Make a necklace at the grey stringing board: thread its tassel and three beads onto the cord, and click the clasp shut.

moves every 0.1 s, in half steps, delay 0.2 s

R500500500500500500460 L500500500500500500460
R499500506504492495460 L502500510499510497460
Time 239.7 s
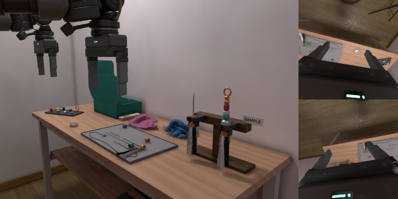C511 R473523394500600500433500574110e408476357 L403520479500600500433500574110e332472448

R497500516510478487460 L505500524497524492460
R491500529517456477460 L506500536497546488500
R484500537518438469460 L504500539497568488460
R478500540517424462460 L504500535502586490460
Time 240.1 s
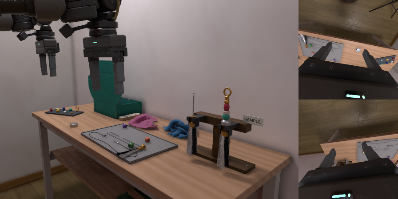C511 R473523396505600504427501568074e407477356 L403520482503600499440503580089e333472448

R475500541513414457462 L503500528507596494460
R473500541504408456500 L503502519512602497462
R470498537498406455500 L501502513518604499500
R467500534491408457500 L499502506526604501500
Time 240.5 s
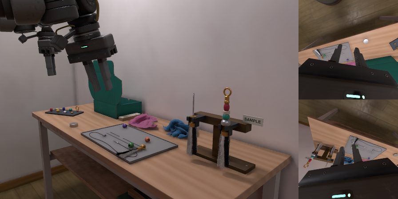C511 R469523404523595521405518525017e400481349 L404521488507600497492503600031e334471450

R463500529487410457500 L497502501531604503500
R460502526481412459500 L497500492533602504500
R458502521476412461500 L496500489536600503500
R459502519473412462500 L499500482540598503500
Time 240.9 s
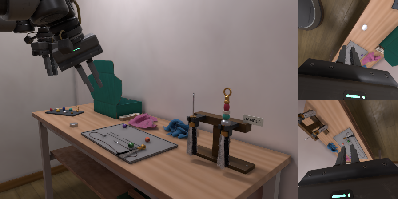C511 R463522410534588532416544467015e408480330 L404521489508599510557488581015e331471454

R460502517470414465500 L499500478543598502500
R458504512466416467500 L500500470543598502500
R457502509464416468500 L502498466541598501500
R456502506460414471500 L503498460542598499500
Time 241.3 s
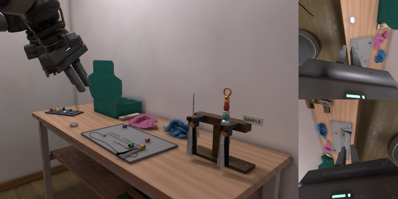C511 R455523413536586536461549422015e421473320 L404521486518594528593475525015e322473460

R454504506459414475500 L503496453543598497500
R508498506510522507500 L499504497498502499500
hold
hold
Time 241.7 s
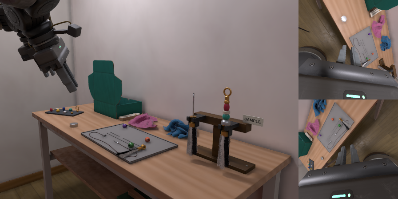C511 R446524414533588533515529406015e429469324 L404520483526591533596474496015e317472468

R504496502 L500500496500502500500
L500502496
L502502490
L510500474
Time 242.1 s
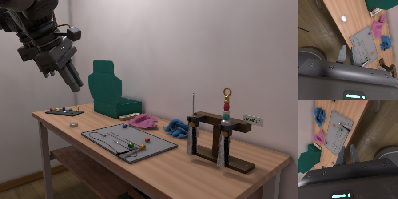C511 R451523414535587535486542410015e427470321 L404521482526591533596474495015e317472468

L518500449
L527500425
L531498417
L529498425
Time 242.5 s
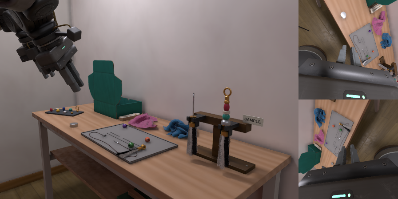C511 R451523414535587535486542410015e427470321 L406521476526591532596474495015e318472466

L520500450
L509500475
L501500492
hold
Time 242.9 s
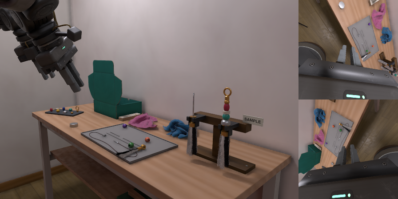C511 R451523414535587535486542410015e427470321 L411521463526591533596474495015e324472461

hold
hold
E513495
E540484
E575471
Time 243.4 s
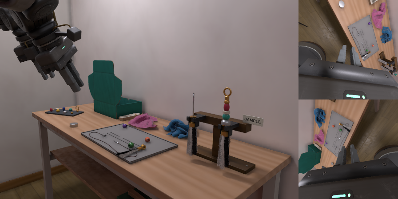C511 R451523414535587535486542410015e427470321 L411521463526591532596474495015e325472460

E607458
E626451
E629449
E614456
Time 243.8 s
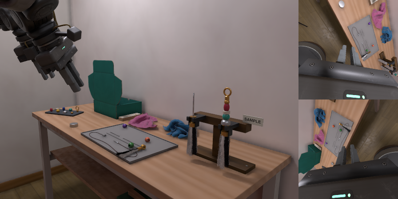C511 R451523414535587535486542410015e427470321 L411521463526591532596474495015e325472460

E583468
hold
hold
hold
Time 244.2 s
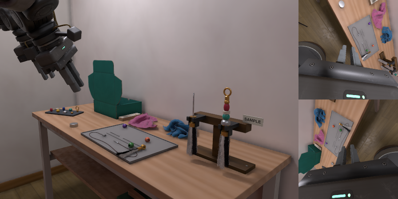C511 R451523414535587535486542410015e427470321 L411521463526591532596474495015e325472460

hold
hold
hold
hold
B501500496
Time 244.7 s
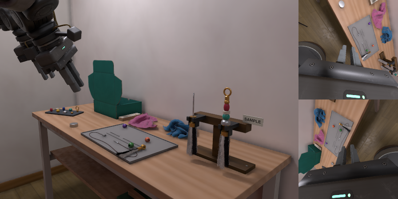C511 R451523414535587535486542410015e427470321 L411521463526591532596474495015e325472460

B504500483
L502500499 B509500464
R501502497 B513499448
R505502496 L506502498 B515499442
B514499446
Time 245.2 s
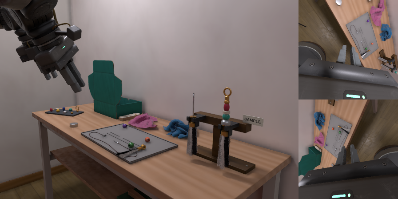C511 R453523409537587533482542411015e426470317 L416520460528591531596473491015e330472461

L499500498 B511500459
B506500478
R495498503 B506500496
R496498505 L495498503 B513500507
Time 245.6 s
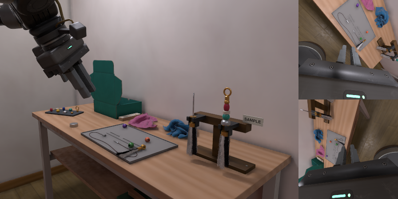C511 R464524391541587528469542415015e422470305 L435521447532591527594474476015e349472461

B526500513
B539501518
B550501523
R506504506 L506506506 B559501527
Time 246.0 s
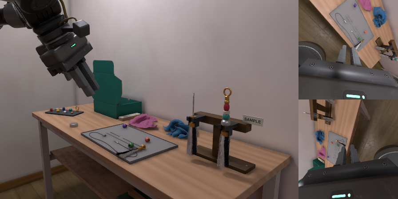C511 R467522394542586528469543415015e427470308 L437520450533591527594473477015e353472464

B564502528
B568502531
B568502531
L501500502 B566502528
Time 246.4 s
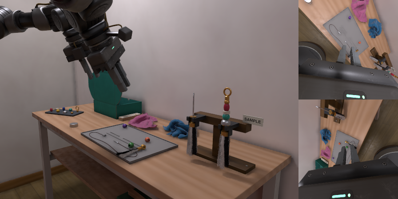C511 R485523418539587531475542413015e450470328 L452521471530591529595474484015e365472479

B561502528
B554501523
B542501518
R496496495 B531501514
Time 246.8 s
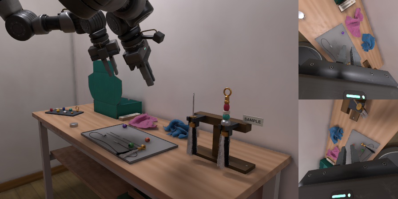C511 R503523447536587534483542411015e477470354 L466521497527591532596474492015e379472497

L495494493 B519500509
hold
hold
L497498497
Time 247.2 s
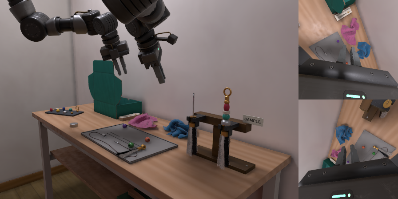C511 R512524462535587535487542410015e489470368 L472521510526591532596474496015e385472506

hold
hold
hold
hold
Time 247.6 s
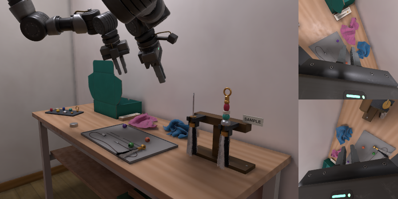C511 R512523461535587536487542410015e489470368 L472520509526591533596474496015e385472506

hold
hold
E495502
E474512
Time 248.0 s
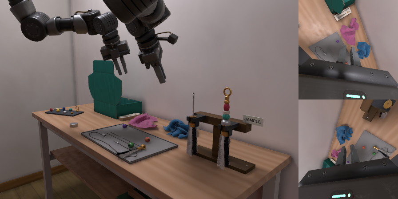C511 R512523462535587536487542410015e489470368 L472521510526591533596474496015e385472506

E442528
E408545
E387555
E386556
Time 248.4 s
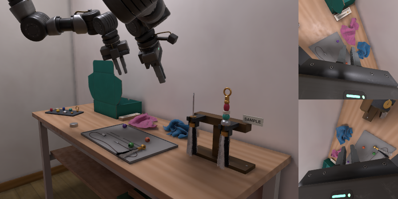C511 R512523461535587536487542410015e489470368 L472521510526591533596474496015e385472506

E405546
E439530
hold
hold
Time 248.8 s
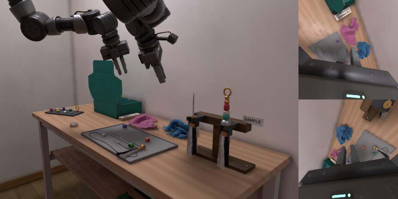C511 R512523461535587536487542410015e489470368 L472521510526591533596474496015e385472506

hold
hold
hold
hold
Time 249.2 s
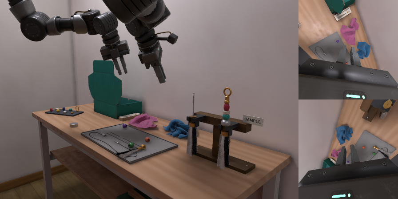C511 R512523461535587536487542410015e489470368 L472521510526591533596474496015e385472506

R492502502497488501500 L498500496503514499500
R482502502492472502500 L496500492506530499500
R471502504486452503500 L493500488511550495500
R459502506481438504500 L492500483514566493500
R449506504475426505500 L488500478519580493500
R442506504472416505500e545466562 L486500471523590491500
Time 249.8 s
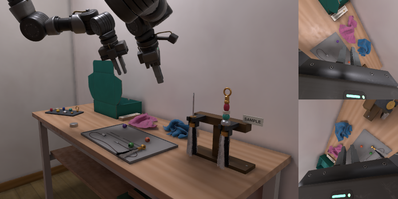C511 R510524462531588537497539408015e490469370 L472521509530590531595474484015e383471510

R441504501469412506500e566444571 L482500469526594491500e468436604
R442504500468410505500e577424579 L481500468525596488500
R446504498469412503500e573416585 L482498466525594488500
R445504496472412503500e560414593 L482498466523594487500
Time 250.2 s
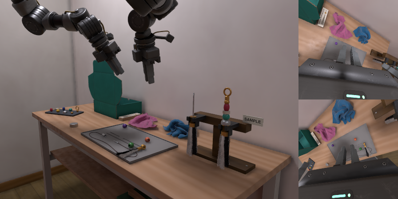C511 R499525463508595531548523415015e498463380 L469521503552583520567476430015e377461529

R447502496473412501500e547416599 L479498464522594486500
R447502496476410500500e533416604 L479498464519596486500
R449500497479410498500e519418607 L475498462516596487500
R451500498483410496500e507418608 L474500463513596487500
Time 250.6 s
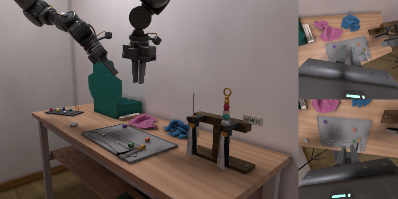C511 R490525462496599515583512445015e510448396 L466521498563578501520485403015e373451542

R454500500487412494500e493434596 L472500462509594490500
R456502501492412494500e481456581 L471500464507594490500
R458502501496418492500e478466569 L471498464500588493500
R463502502500426493500e478472558 L472500467498580496500
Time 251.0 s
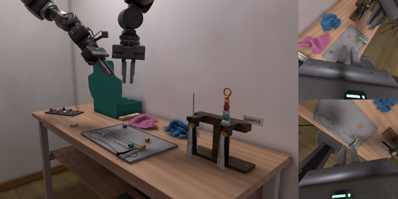C511 R481526462494600499600506500015e512434416 L461521491560574470459496409015e374443548

R472500503502440494500 L476498474497564498500
R477500502501456496500 L482500483497548498500
R487500501502476497500 L490500491497528501500
R493500500501490498500
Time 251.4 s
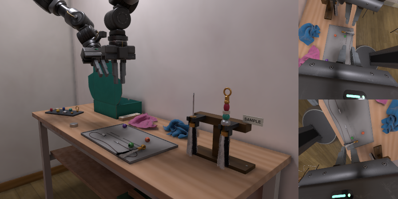C511 R473526462502600495585501553015e508428427 L456521484536572440414500448015e383436548

L498500499
hold
hold
R499502502 L500502500
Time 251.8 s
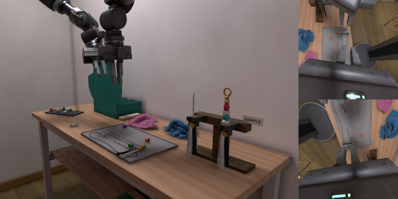C511 R471526462504600496578500562015e507428428 L454521483528571436409500459015e387434547

R500510500e500512500 L500510500e497512501
R500522500e500524500 L500522500e497526501
R500534500e501536498 L498534499e496538502
R500544500e500544500 L500544500e497544501
R500554500e498552499 L500554500e499552497
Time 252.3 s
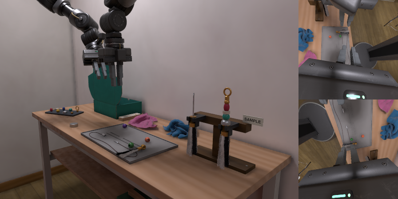C511 R471529462504600496578500562015e507430428 L454523483529571436409500459015e386436547

R500560500e498556499 L500560500e501554496
R500554500e498552499 L501554498e501550498
R500552500e500550500 L500552500e501550498
R500550500e500550500 L500550500e500550500
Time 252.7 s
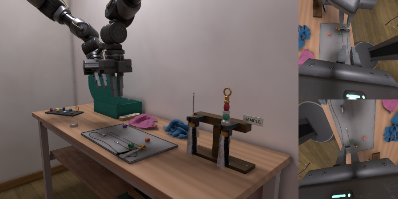C511 R471539463503600496578500562015e506439428 L454534483529571436409500459015e386446547

R500550500e500550500 L500550500e499550502
R500548500e500550500 L500548500e499550502
R500550500e500550500 L500548500e499550502
R500550500e500550500 L500550500e499550502
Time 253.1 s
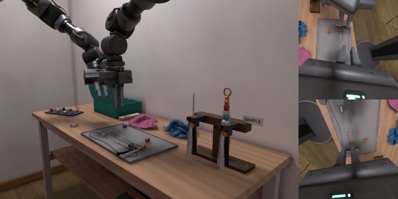C511 R471549463503600496578500562015e506449428 L454543483529571436409500459015e387455547

R500550500e500550500 L500550500e500550500
R500548500e500548500 L500548500e500548500
R500546500e500546500 L500546500e499546502
R498546499e500548500 L500548500e499548502
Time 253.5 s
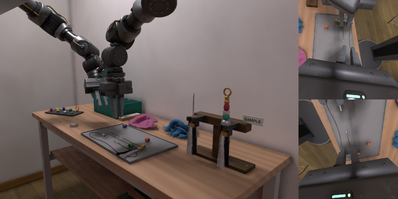C511 R471558463503600496578500562015e506458428 L454553483529571436409500459015e387465547

R498548499e500550500 L500550500e500550500
R500550500e500550500 L500550500e500550500
R500550500e500550500 L500550500e500550500
R500546500e503546499 L500544500e499546502
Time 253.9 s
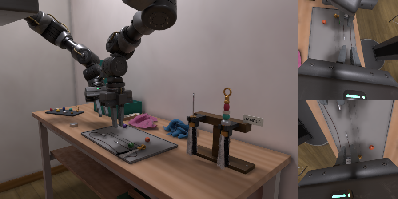C511 R471567463504600496578500562015e506467428 L454562483529571436409500459015e387474547

R500536500e504542501 L500536500e497542505
R500524500e504528501 L500524500e497528505
hold
hold
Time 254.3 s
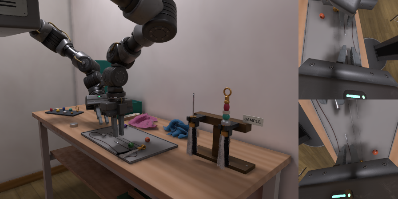C511 R471575463503600496578500562015e507476428 L454570483529571436409500459015e386483547

hold
hold
hold
R499518497
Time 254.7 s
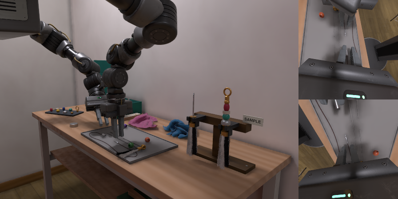C511 R471576463503600496578500562015e507478428 L454570483529571436409500459015e386484547

R501534496
R500540493
R501532496
R498520499
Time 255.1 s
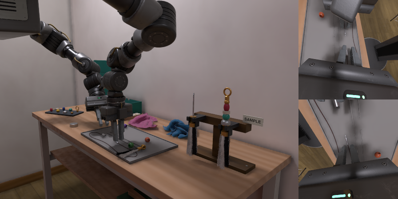C511 R471580462503600496578500562015e506480428 L454571483529571436409500459015e386484547

R500514500
hold
hold
hold
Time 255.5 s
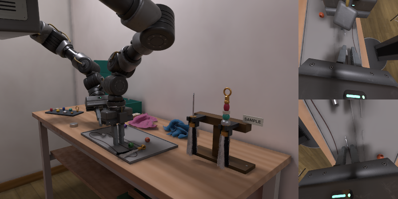C511 R471582462504600496578500562015e505482428 L454570483529571436409500459015e386484547

R499506502
R499502502500500500485
R498502503
hold
hold
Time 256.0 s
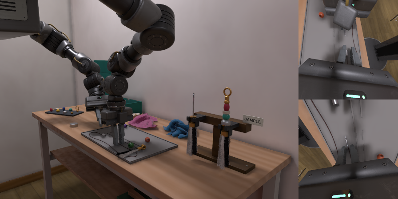C511 R471582462503600496578500562015e505482428 L454571483529571436409500459015e386485547

hold
hold
R499500497 L504500498
R506488484 L523500487
R515474467499498502500 L544500474
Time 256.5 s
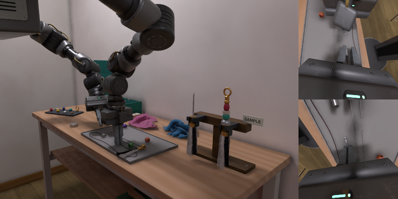C511 R471582462504600496578500562003e505482428 L454571483529571436409500459015e386484547

R530464438 L559498463
R544466414500496500500 L563498460
R561476406500496500500 L563498463
R577486414500496500500 L562498465
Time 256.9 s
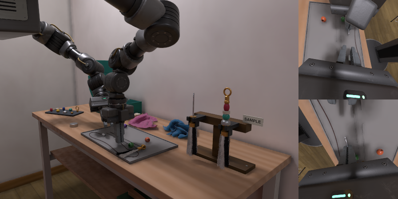C511 R473579457503600496578500563003e510479423 L461571479529571435409500459015e392485543

R596496437500496500500 L562498465499500497500
R604504459500496500500 L561498464
R600514488500496500500 L556500468
R582522507 L547500474
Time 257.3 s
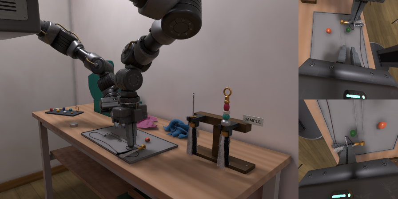C511 R487575441503600496576500565003e520475405 L473570472529571435409500459015e403486535

R554526517500498500500 L535500480
R528526516 L523500487
R508518510 L512500493
hold
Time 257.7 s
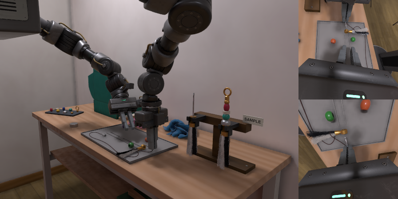C511 R503579440503600496575500566003e523473399 L482570467529570435409500459015e410486527

hold
hold
R490500493500506500500
R482498488500512500500
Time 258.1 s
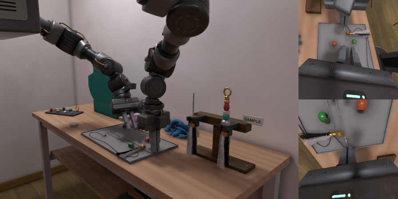C511 R504581441503600496575500567003e522474400 L484570466529570435409500459015e412486526

R482498488500512500500
R490498493500508500500
hold
hold
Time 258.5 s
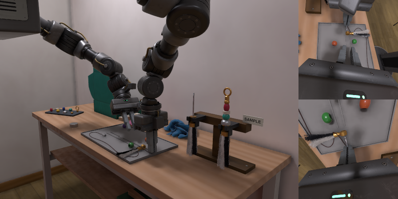C511 R501581440503600496578500562003e522475399 L483570466529570435409500459015e411486526

hold
R495500504
R490500508
R483500515
R481500521500498500500
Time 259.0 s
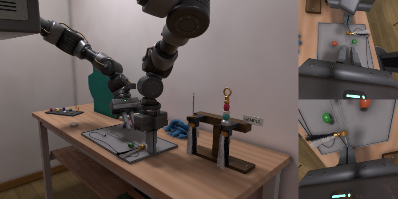C511 R501581440503600496579500561003e522475399 L483570466529570435409500459015e411486526

R478500526
R480500525502498501500
R484494516512504508500 L502496494
R491488506524510518500 L502494489
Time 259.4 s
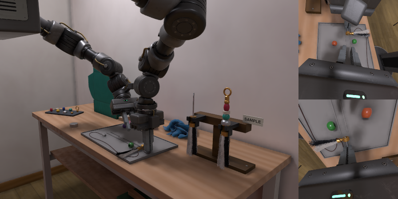C511 R498581443503600496578500562003e520476403 L483570466529570435409500459015e411486526

R493484500534514525500 L505492482
R491484499537514527500 L506492477
R489486502538514526500 L506490473
R486486503538514523500 L506488473
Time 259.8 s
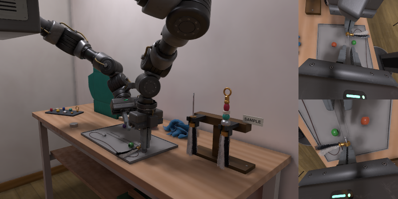C511 R495579445494599508581500558003e523476394 L484569464529570435409500459015e412486525

R485488504539514521500 L507490471
R483488503539514521500e492512408 L508492470
R486490500539514521500 L510496468
R487492501535512519500 L508500470
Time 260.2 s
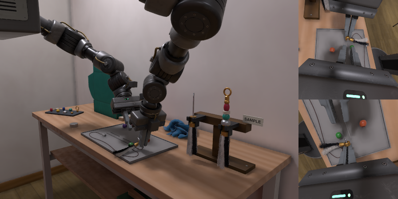C511 R493577446481593532586500551003e524478374 L485567459529570435409500459015e414486524

R490496501532510517500 L508506474
R493496503528510512500 L507510478
R497498501519506508500 L508514481
L508516484
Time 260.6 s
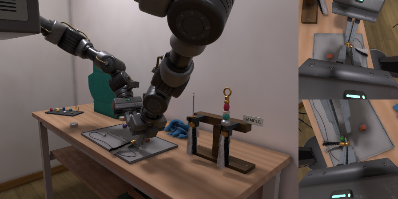C511 R491576446474582552590500544003e521481361 L487567454529570435409500459015e416487520

L506512487
L502508497
L499504497
L498502499
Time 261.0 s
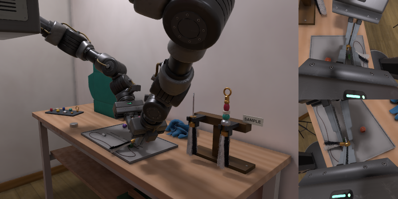C511 R490575446472574561591500541003e519483357 L488570450529570435409500459015e418488516

L500500500500500500485
hold
hold
L500500500
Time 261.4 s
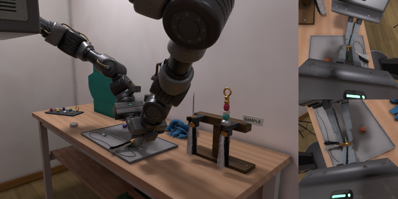C511 R490575446472574561591500541003e519483357 L488571450529570435409500459015e418489515

hold
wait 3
R497498501500500500536
hold
hold
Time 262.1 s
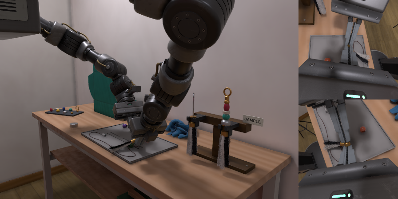C511 R490575446472574561591500541003e519483357 L488571450529570435409500459003e418489515

hold
hold
hold
hold
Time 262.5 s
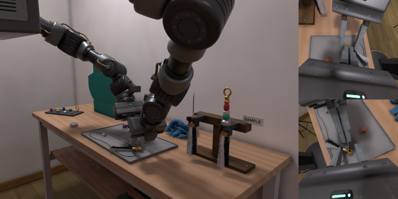C511 R490575446472574561591500541039e519483357 L488571450529570435409500459003e418489515

hold
hold
R500500500500500500461
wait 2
R500500500
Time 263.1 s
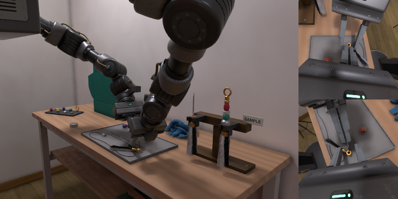C511 R490575446472574561591500541039e519483357 L488571450529570435409500459003e418489515

hold
hold
hold
hold
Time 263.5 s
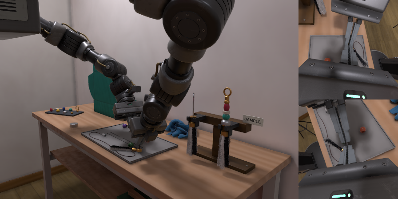C511 R490575446472574561591500541004e519483357 L488571450529570435409500459003e418489515

L500498500500500500513
hold
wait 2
L500500500
hold
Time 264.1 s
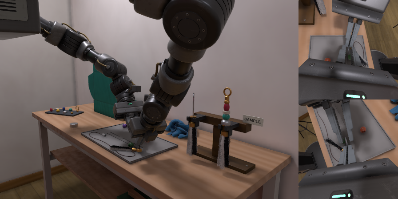C511 R490575446472574561591500541003e519483357 L488570450529570435409500459017e418489515

L496496507
L489488517
R501494498497506498500 L487488537500506500500
R502484497489516495500 L489496560500516500500
R501472491477528492500 L495504576500526500500
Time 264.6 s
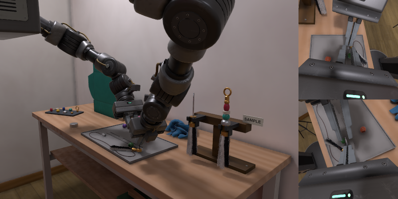C511 R490575446472574561591500541003e519483357 L487569452529570435409500460016e417488517

R499460487463542490500 L496506582500532500500
R495450482455550491500 L497504573500530500500
R488446482453554495500 L498504561500524500500
R485450483455550496500 L498502539500514500500
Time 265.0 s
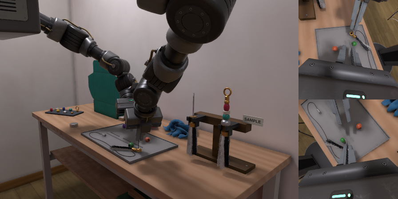C511 R490570444488585552598501521003e521480357 L486570465518570431403500475016e419484518

R483456486460544499500
R488466489467536499500 L498500506502502501500
R491478492476524500500 L500500500
R494488494486514500500
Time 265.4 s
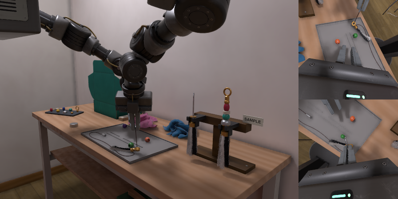C511 R488561442501595531600501493003e525474374 L486570472512570430401500484016e423482514

hold
R499500497
hold
hold
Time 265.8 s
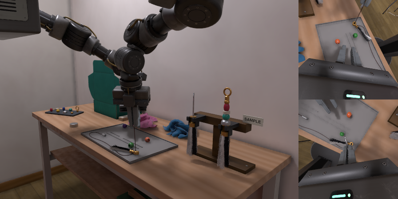C511 R487558440504598521598500481003e526471386 L486570472511571430401500484016e423481514

hold
R487510501491512503500 L496500502
R475522505482524505500 L492500502
R461534508473536508500 L492500502
R457540510469540510500e472506606 L493500503
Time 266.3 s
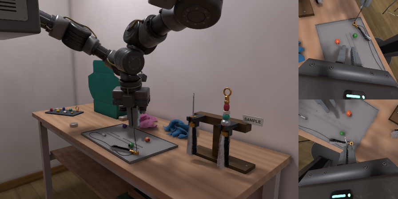C511 R485560440503598517597501477003e526471387 L486570472511571430401500484016e423481514

R458546508467544514500
R464548507468544515500
R469550506471542519500 L498500499
R477548506473538518500
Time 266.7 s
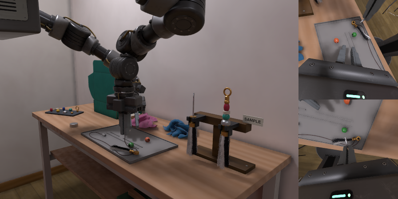C511 R478567442498600497588500452003e521473405 L484570473511571430401500484016e422481515

R487542505480532515500
R492532504485524512500
R497520501493514507500
R499508502498506503500
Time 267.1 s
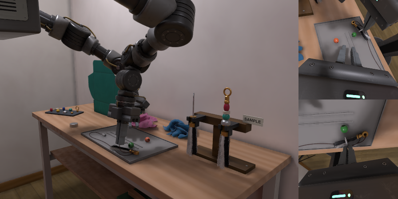C511 R474576443485597483574500433003e516480411 L484570473511571430401500484016e422481516

hold
hold
hold
R506502506
R512504511501500498500
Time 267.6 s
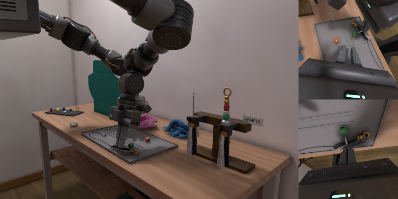C511 R474578443482597482571500430003e515482412 L484570473511571430401500484016e422481516

R518504517
R520506521502500497500
R522506525504500498500
R522506522505500496500
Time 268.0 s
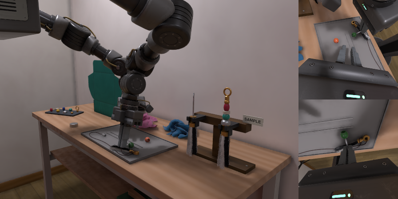C511 R475579445482597482571500430003e514482412 L484570473511571430401500484016e422481516

R517500514510492492500 L501498496
R508494506517480485500 L501496491
R504488501526468479500 L503492485
R503484499533462476500 L502492482
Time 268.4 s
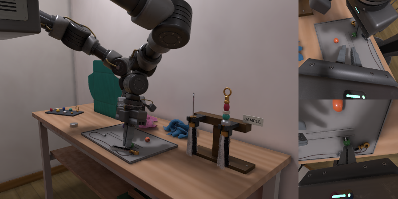C511 R480579449486598486573500432003e514481413 L484570472511571430401500484016e422481516

R506484499538458475500 L503490481
R507484500540456476500 L503492478
R510486499542456480500e526496421 L504492476
R511486502543458486500e526500397 L505492475
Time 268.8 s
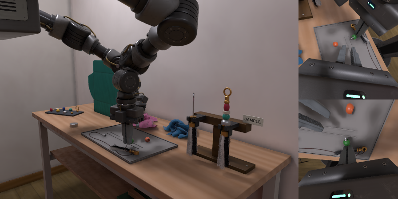C511 R481577449503600506588501453003e517479408 L485569469511571430401500484016e422481516

R515490503544458489500 L505492475
R518494502544456491500 L505494475
R522498503548456494500 L503496473
R524500504548456496500 L502498475
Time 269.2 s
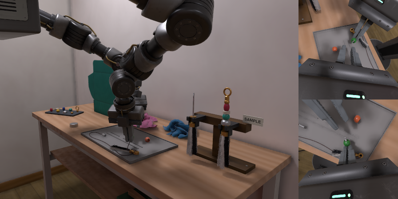C511 R483575450507594534598501479003e522480391 L486567464511571430401500484016e423480515

R523502506544462499500 L502500475
R518502505539468500500 L504504476
R513502506528476502500 L505506479
R508502503521482502500 L503510481
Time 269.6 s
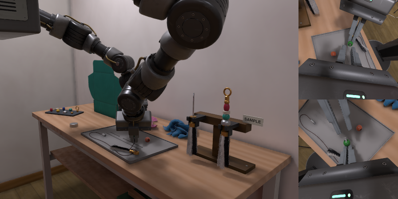C511 R486575450498582557600501503003e521482367 L486567460511571430401500484016e424480513

L501512484
L500514486
L501510491
L501506496500500500484
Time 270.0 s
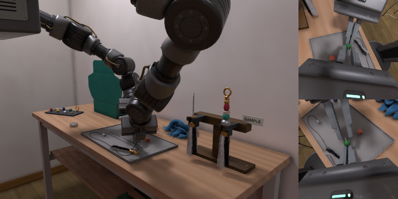C511 R488575450489573568599500516003e520483362 L487569456511571430401500484016e425482510

hold
hold
hold
hold
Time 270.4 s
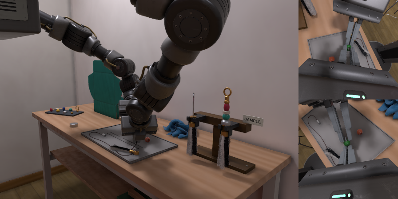C511 R488575451489573567599500516003e520483362 L487570455511571430401500484005e425483508

hold
hold
hold
R500500500500498500523
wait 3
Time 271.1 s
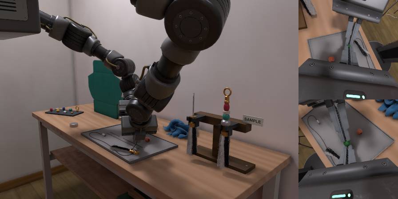C511 R488575451489573567599500516003e520483362 L487570455511571430401500484003e425483508

hold
hold
hold
R500502500
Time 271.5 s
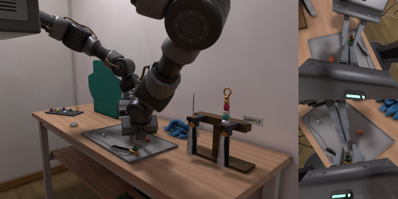C511 R488575451489573567599500516026e520483362 L487570455511571430401500484003e425483508

hold
hold
hold
hold
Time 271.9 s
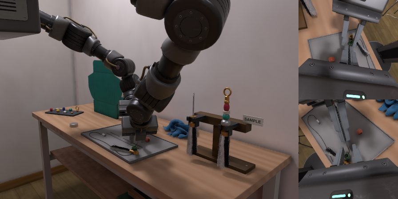C511 R488575450489573567599500516026e520483362 L487570455511571430401500484003e425483508

hold
hold
hold
hold
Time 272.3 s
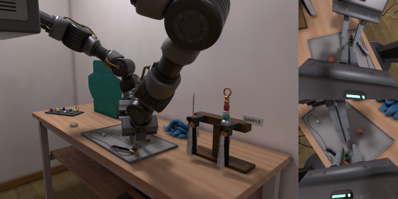C511 R488575451489573567599500516026e520483362 L487570455511571430401500484003e425483508

hold
hold
R499500502502500501474
hold
hold
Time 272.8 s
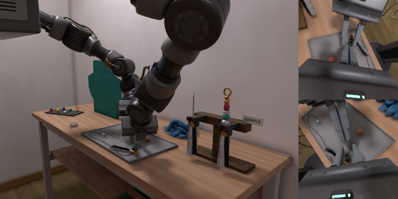C511 R488575451489573567599500516026e520483362 L487570455511571430401500484003e425483508

hold
hold
hold
L500500500500500500513
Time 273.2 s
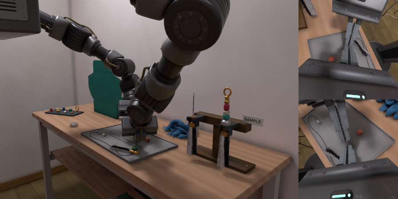C511 R488575451488573568599500516003e520483362 L487570455511571430401500484003e425483508

hold
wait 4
L499494504
L497484515
R503500499494498498500 L495480528500496500500
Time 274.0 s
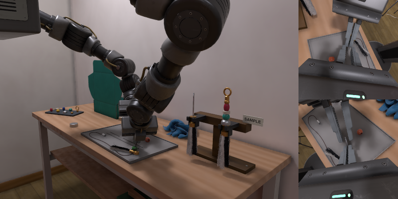C511 R488575451488573568599500516003e520483362 L487570455511571430401500484016e425483508

R511502502481494497500 L493488539500490500500
R523502506468488493500 L491500542498482499500
R538502508461484490500 L490506544498480499500
R548504508456484490500 L489508545500478500500
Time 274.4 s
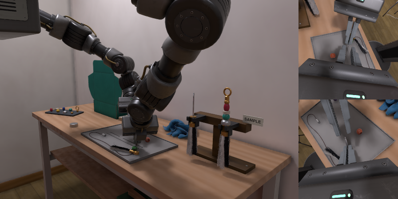C511 R489576451488575565598500518003e521482363 L487567459513571431402500482016e423481513

R550508507457484488500 L490506544500480500500
R548512508457486488500e509460612 L491506542500480500500
R542516509458484486500 L489506541500480500500
R534518511460484485500 L491506535500482500500
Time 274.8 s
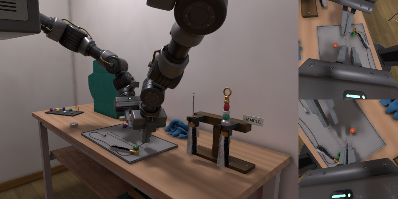C511 R496576452488590542596500527003e525474378 L485569467522571433405500468016e416483523

R519520508460486485500 L491506528500486500500
R509518504462486484500 L495504518500492500500
R503510502465486484500 L498500511500496500500
R502502501471488485500
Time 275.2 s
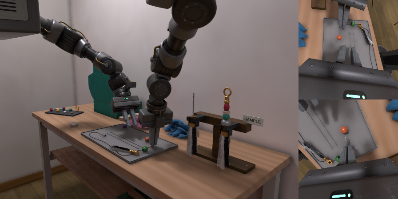C511 R502579454492598520593500536003e524470399 L483570474529571436409500459016e410485529

R500498500
L500500500
hold
hold
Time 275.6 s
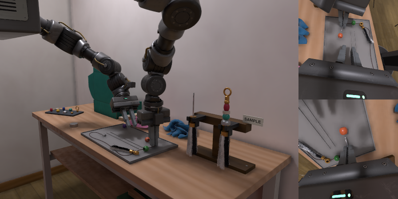C511 R503581454501600498590500544003e519469414 L483570476531570436410500456016e409485530

hold
hold
hold
hold
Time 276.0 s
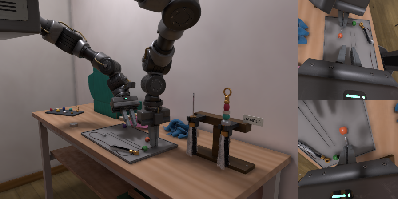C511 R503581454501600498590500544003e519469414 L483570475531571436410500456016e409485530

hold
hold
hold
hold
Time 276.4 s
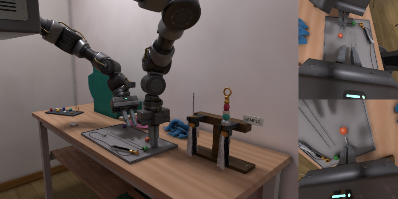C511 R503581454501600498590500544003e519469414 L483570476531571436410500456016e409485530

R497500508497500501500
R493502514
R489500524
R487500527498500499500
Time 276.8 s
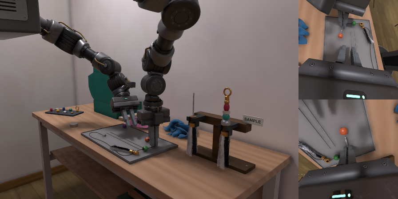C511 R503581455501600497590500544003e518469415 L483570475531571436410500456016e409485530

R486498532
R487498527
R489492519509500504500 L501498498
R494486508522500510500 L502494494
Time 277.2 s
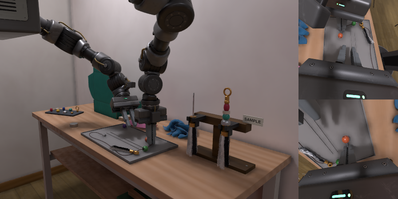C511 R501581460501600496590501544003e516470420 L483570476531571436410500456016e409485530

R494478501535500516500 L504490491
R488474499540500520500 L506488487
R480474501542500521500 L506488487
R474480502542500521500 L507490486
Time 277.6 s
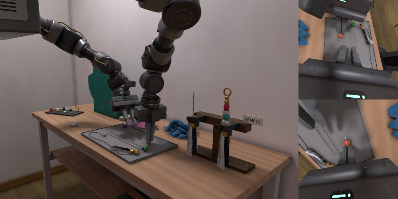C511 R499578462495599511590500544003e519469413 L483569475531571436410500456016e409485530

R469488503542500521500 L506492484
R466496501542500521500 L508494481
R467500502540500520500 L508498481
R474502502537500517500 L510502482
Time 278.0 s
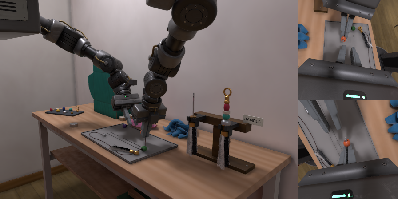C511 R495575462484593533590500544003e524471394 L484567472531571436410500456016e410484529

R479502503533500515500 L507508486
R484502502529500515500 L506510487
R493502500518500510500 L504512486
L506512487
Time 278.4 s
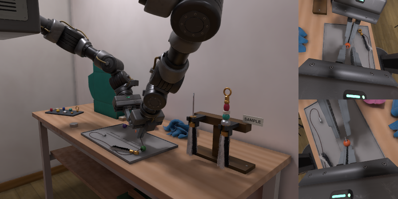C511 R490575463473578556590500544003e523478380 L486568469531571436410500456016e412484527

L504510491
L502506497
hold
hold
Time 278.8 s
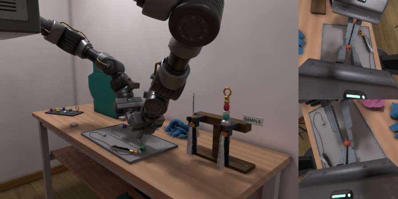C511 R489575463470574560590500544003e522481377 L487570466531571436410500456016e413486524

hold
L500500500500500500484
hold
hold
hold
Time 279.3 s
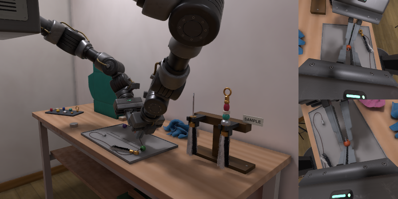C511 R489576463470574560590500544003e522481377 L487570467531571436410500456007e413486524

hold
hold
R497500501501498498523
hold
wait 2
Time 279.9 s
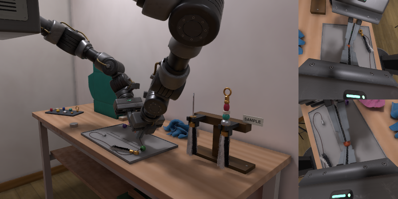C511 R489576463470574560590500544009e522481377 L487570467531571436410500456003e413486524

hold
hold
hold
hold
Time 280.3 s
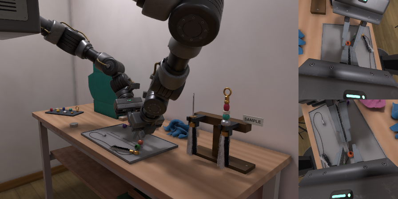C511 R489576463470574560590500545026e522481377 L487570467531571436410500456003e413486524

hold
hold
hold
hold
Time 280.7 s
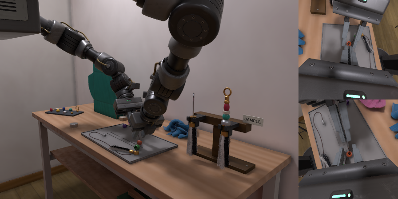C511 R489576463470574560590500545026e522481377 L487570467531571436410500456003e413486524

R500500500500500500474
hold
hold
hold
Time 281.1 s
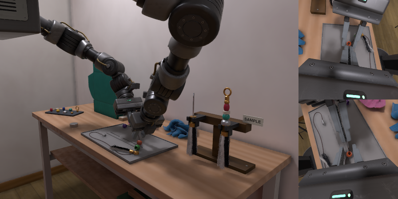C511 R489576463470574560590500545025e522481377 L487570467531571436410500456003e413486524

hold
hold
L500500500501500498513
hold
hold
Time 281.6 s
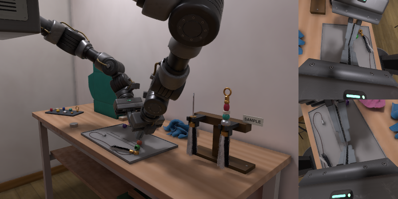C511 R489576463471574560590500545003e522481377 L487570466531570436410500456003e413486524

hold
L499498502
L496488509
R501498503 L487480520500498500500
R498500518492494497500 L467484528500494500500
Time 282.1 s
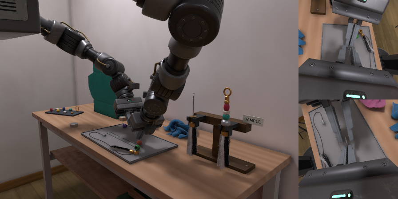C511 R489576463470574560590500545003e522481377 L487570467531571436410500456016e413486524

R497502537484484492500e505476578 L447496532500490500500
R493502565471472483500e501462635 L434504533499488502500
R495502583463462475500 L432504534497488501500
R492502594460458470500 L432504534498488499500
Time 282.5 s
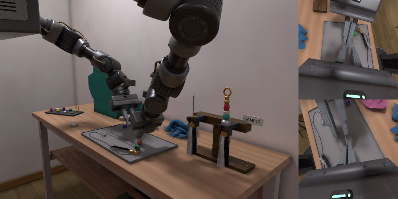C511 R489576465469577556588500548003e523479382 L482568471533571438412501453016e407485532

R496502596460456466500 L432506534500488500500
R494504595462456463500 L433506532500486500500e422514541
R494506595466458460500 L433506532500486500500e422514537
R492510591471460461500 L434506530500488500500e423512532
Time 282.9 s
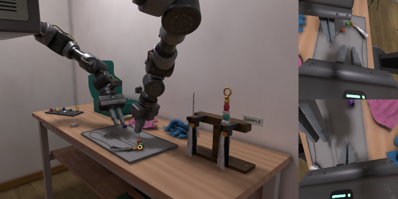C511 R488577482473592528573500569003e517471416 L469569477538571440416500446016e393487542

R490512583475464462500e346516635 L442504529500490500500e433504527
R491516567481468468500e352536598 L452504521500492500500
R490520544488476475500e378546563 L466504515500494500500
R494518523493486486500e419534530 L480502508500496500500
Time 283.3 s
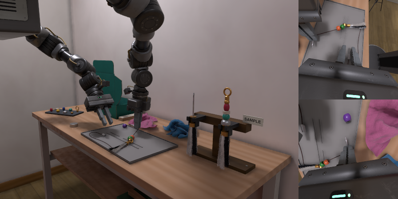C511 R487578499493600504552500585003e492469448 L457570483543571444420500439016e379489548

R497512508498494492500e462522513 L491500503
R500504500499498497500
L500500500
hold
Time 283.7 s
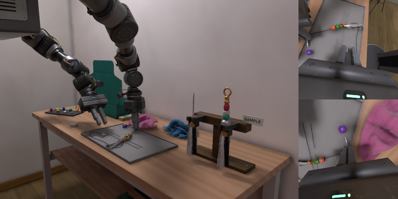C511 R485581505504600498543500590003e475476456 L452570485545571445422500437016e374489550

hold
hold
R492502502
R484502506
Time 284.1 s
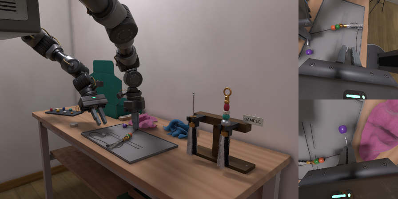C511 R485581505505600498542500591003e475476456 L452570485545570445422500437016e373489550

R473502511
R468500515
R466500515
R467498514
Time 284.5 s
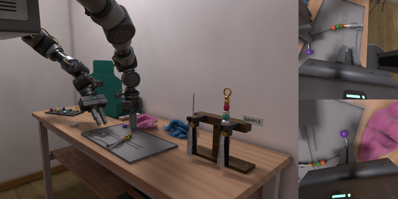C511 R483581506505600498542500591003e473476457 L452570485545571445422500437016e373489550

R479490505504506508500 L502496504
R489482498509512518500 L506494509
R496474485514520529500 L512490515
R490474472518522534500 L515488517
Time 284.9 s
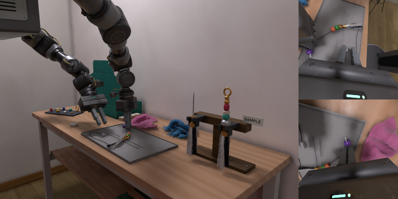C511 R476580508502600499544500590003e470477458 L452570486545570445422500437016e374489550

R489474463521522533500 L517486518
R484482460523522534500 L515486520
R480488458524522533500 L517486521
R481496456524522533500 L520486523
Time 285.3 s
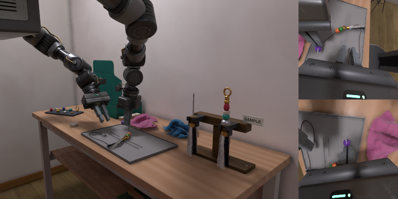C511 R475576503483598512556500583003e492473447 L455567489545570445422500437016e374487551

R482498454525522531500 L524488521
R484500456526522530500 L524492518
R484502460525522527500 L525498512
R486502467525520524500 L527504506
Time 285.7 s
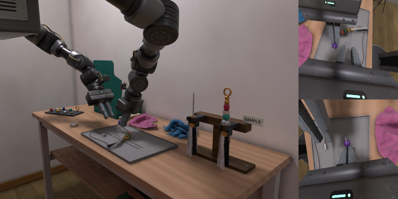C511 R471575495467590530567500574003e508479426 L459565493545570445422500437016e377485552

R490502476523518520500 L524510500
R494502484518514517500 L520516492
R497500493512508511500 L516520487
R498500496 L513520485
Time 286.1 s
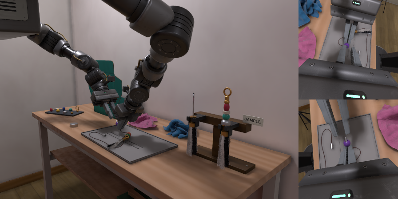C511 R469575489460578548576500565003e514487407 L464566494545570445422500437016e381485550

L509516490
L504510493
hold
hold
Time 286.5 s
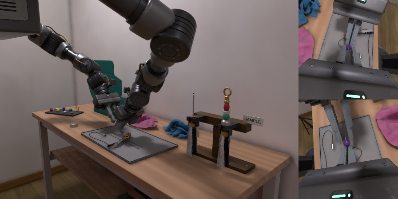C511 R469575489458575551577500563003e514490402 L466570492545570445422500437016e384487547

hold
L500500500500500500484
hold
hold
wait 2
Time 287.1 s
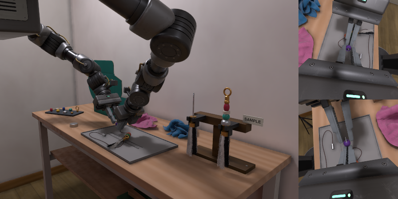C511 R469576489458575551577500563003e514490402 L466570492545570445422500437014e384487547

hold
hold
hold
R500500500500500500523
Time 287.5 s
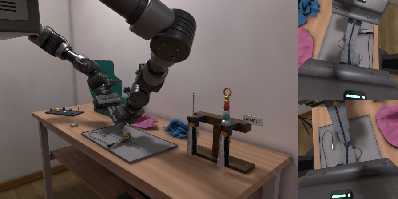C511 R469576489458575551578500563003e514490402 L466570492545570445422500437003e384488547

hold
hold
hold
hold
hold
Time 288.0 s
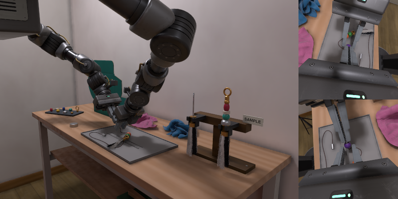C511 R469576489458575551578500563026e514490402 L466570492545570445422500437003e384487547

R500498500505500503500 L499500502493500496500
R498496503512500511500 L498502503481500485500
R495494504522500517500 L497506505472500477500
R494490506528500523500 L496506502469500474500
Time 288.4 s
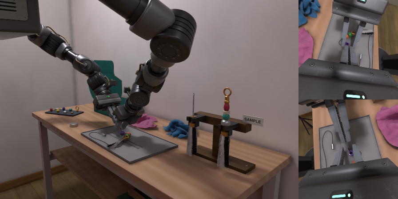C511 R469575489457573553577500563026e514490402 L466570492546568443422500437003e384488547

R494490506530500523500 L496504502476500482500
R497492505527500521500 L499502502486500488500
R499494502519500515500
hold
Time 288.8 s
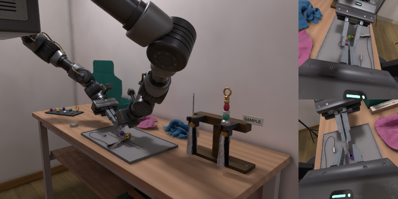C511 R468574490448557564577500563026e512495396 L466571493554551433422500437003e377495545

hold
R497500501
hold
hold
hold
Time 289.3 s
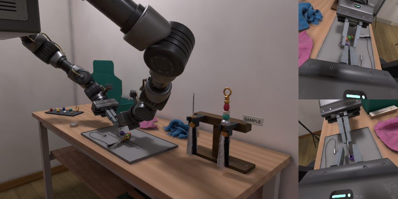C511 R467573490445550567577500563026e511498393 L466571493555549433422500437003e377496544

R500500500500500500474
hold
hold
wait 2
L500500500
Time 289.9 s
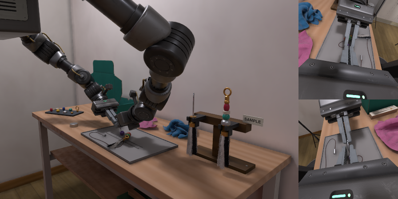C511 R468573490445550567578500563005e510498393 L465571492555549432422500437003e377496544

L500500500500498500516
hold
hold
hold
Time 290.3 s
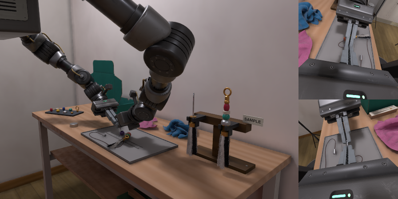C511 R468573490446550567578500563003e510498393 L465571492555549433422500437003e376496544

hold
hold
R500498493495500497500 L486494503503500502500
R501496481486500488500 L462486510509500508500
R498496463476500482500 L441490501517500514500
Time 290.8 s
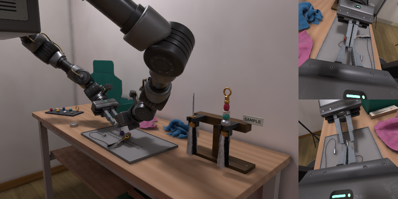C511 R467573490445550567577500563003e510498393 L466571492555550433423500437019e376496544

R495496446471500475500 L430510472523500520500
R494500431467500473500 L443528449525502520500
R492502422466500472500 L468536447522502517500
R489508430466500472500 L494530462515500513500
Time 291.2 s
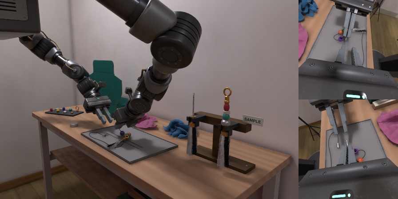C511 R467573483453566558578500563003e514493392 L455571490550562439423500436019e371492549

R484510453466498475500 L503520478
R485510476475498480500
R490506493486500488500
hold
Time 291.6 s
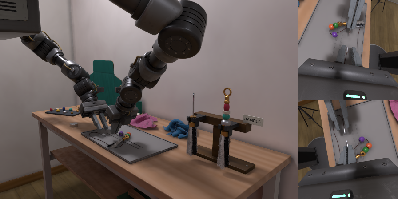C511 R465574471464582544578500563003e518487393 L453576484545570445423500437019e374493547

hold
hold
hold
hold
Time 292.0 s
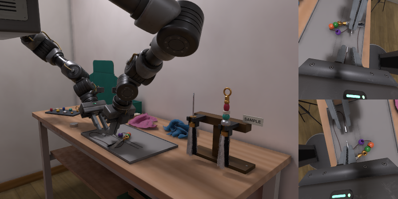C511 R464575470469587539578500563003e517486397 L453576484545570445423500437019e374493547

L500500500
hold
hold
hold
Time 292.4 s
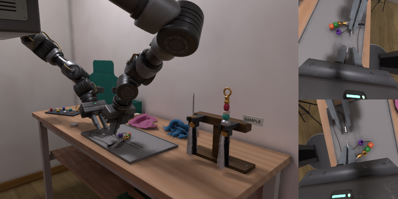C511 R464575470469587539578500563003e517486397 L453576484545570445423500437019e374493547

hold
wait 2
L502508497500502500500
L504518493500504500500
L504522493
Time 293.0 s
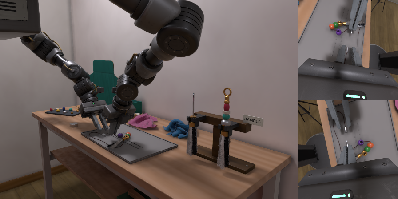C511 R464575470469586539578500563003e517486397 L453576484545570445423500437019e375494547

L503520495500504500500
L501514498
L501508498
hold
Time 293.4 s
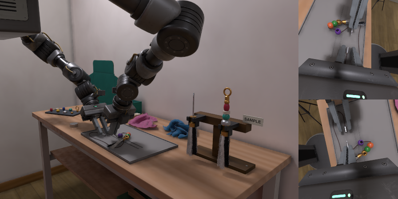C511 R464575470469586539578500563003e517486397 L454580483544570444421500438019e376495545

hold
hold
L500500500502500501481
hold
L500500500500500500500
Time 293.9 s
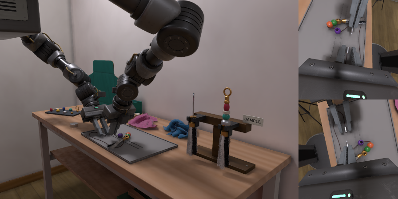C511 R464575470469586539578500563003e517486397 L454581483544570444421500439019e377496544

hold
hold
hold
hold
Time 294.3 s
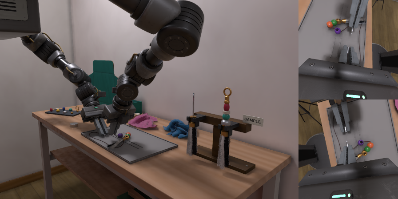C511 R464575470469586539578500563003e517486397 L454581483543570444421500439009e377496544

hold
R491508510 L500496500
R481516521500502500500 L500490500
R474522528500504500500 L500486500
R477520528 L500486500
R483514518
R493508507500502500500
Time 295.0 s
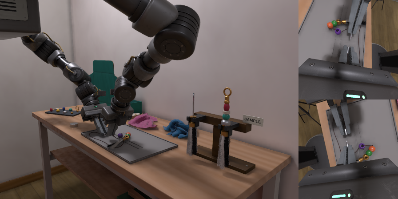C511 R461577474469586539578500562003e515488400 L454579483543571444421500439009e377495545

hold
R500500500
hold
hold
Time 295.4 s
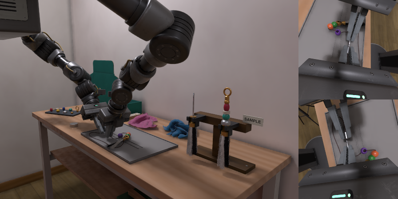C511 R459579476469586540579500561003e513491402 L454578483543570444421500439009e377494545

hold
R497500505
R494500508
R491500513
R487500515
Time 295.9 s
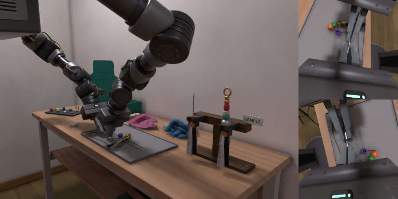C511 R459579476469586540579500561003e513490403 L454578483543570444421500439009e377494545

R486500517
R485500519 L502498497
R486498517
R483498518
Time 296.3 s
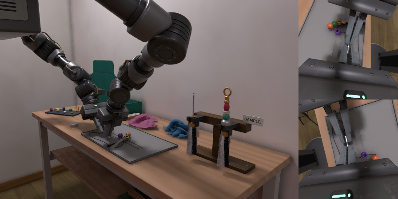C511 R457579479470587539579500561003e512491406 L454578483543571444421500439009e377494546

hold
hold
R489496512
hold
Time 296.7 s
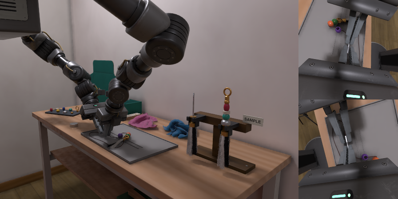C511 R456580480471588538579500561003e511491408 L453579484542572445421500439009e376494546

hold
R496496502
R503496492
R508498488
R508498488
R506500492
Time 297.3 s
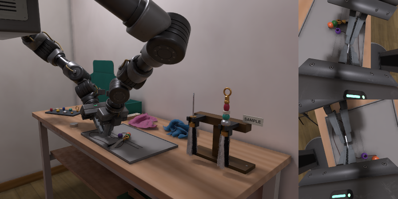C511 R457579479470587539579500561003e511491406 L453578483543571444421500439009e377494546

hold
hold
hold
R500506500 L499506502
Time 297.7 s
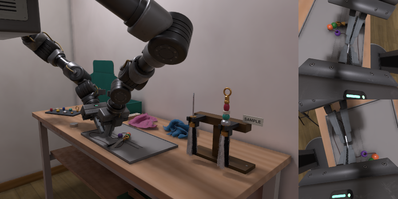C511 R458579478469586540579500561003e512491404 L454578482543570444421500439009e377494545

R497512501 L499510502
R496512502 L499512502
R496508502 L499508502
hold
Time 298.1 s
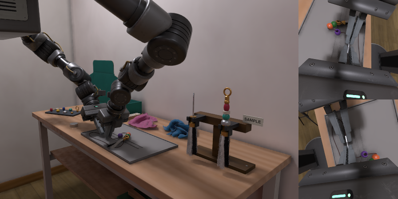C511 R458580478469586540579500561003e512492405 L454579482543570444421500439009e377495545

hold
hold
R500500500500500500513 L501500498500500500511
hold
hold
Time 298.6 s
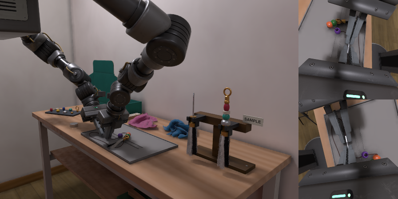C511 R457581478470587540579500561003e511492405 L454580483543571444421500439009e377495545

R500500500
R500498500 L499498502
R503482495 L497482505
R508464491 L492464512
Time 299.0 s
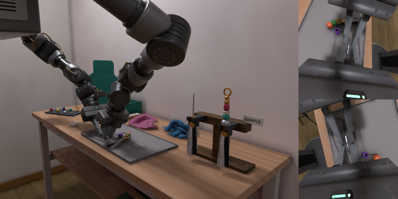C511 R457581478470587540579500561016e511492405 L454580482543571444421500439020e377495544

R515446481 L485446519
R520436475500500500540 L480436525500500500540
R525432466500498500540 L473432533
R529436464500500500540 L471434536
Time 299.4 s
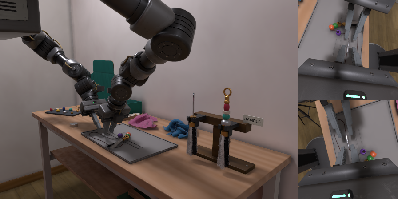C511 R459574476470587540579500561016e514489403 L452573485543571444421500439020e375492548

R525450466500500500537 L473448533
R520462475 L480462525
R510480485 L490480515
hold
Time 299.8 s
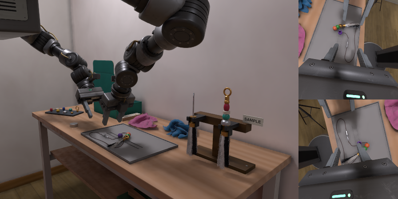C511 R464563469470587540579499561059e520481396 L447562491543571444421500439060e368484555

R501500498
hold
hold
hold
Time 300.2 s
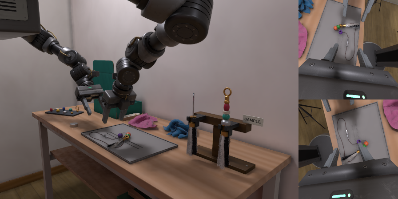C511 R465561468470586540579500561061e522479394 L446560493543571444421500439060e366482556

hold
hold
hold
hold
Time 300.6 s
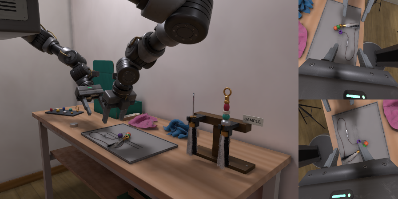C511 R465561468470586540579500561061e522479394 L446560493543571444421500439060e366482556

hold
hold
hold
hold
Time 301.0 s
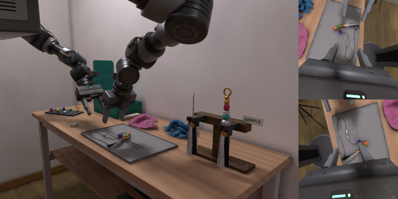C511 R465561468470586540579500561061e522479394 L446560493543571444421500439060e366482556

done
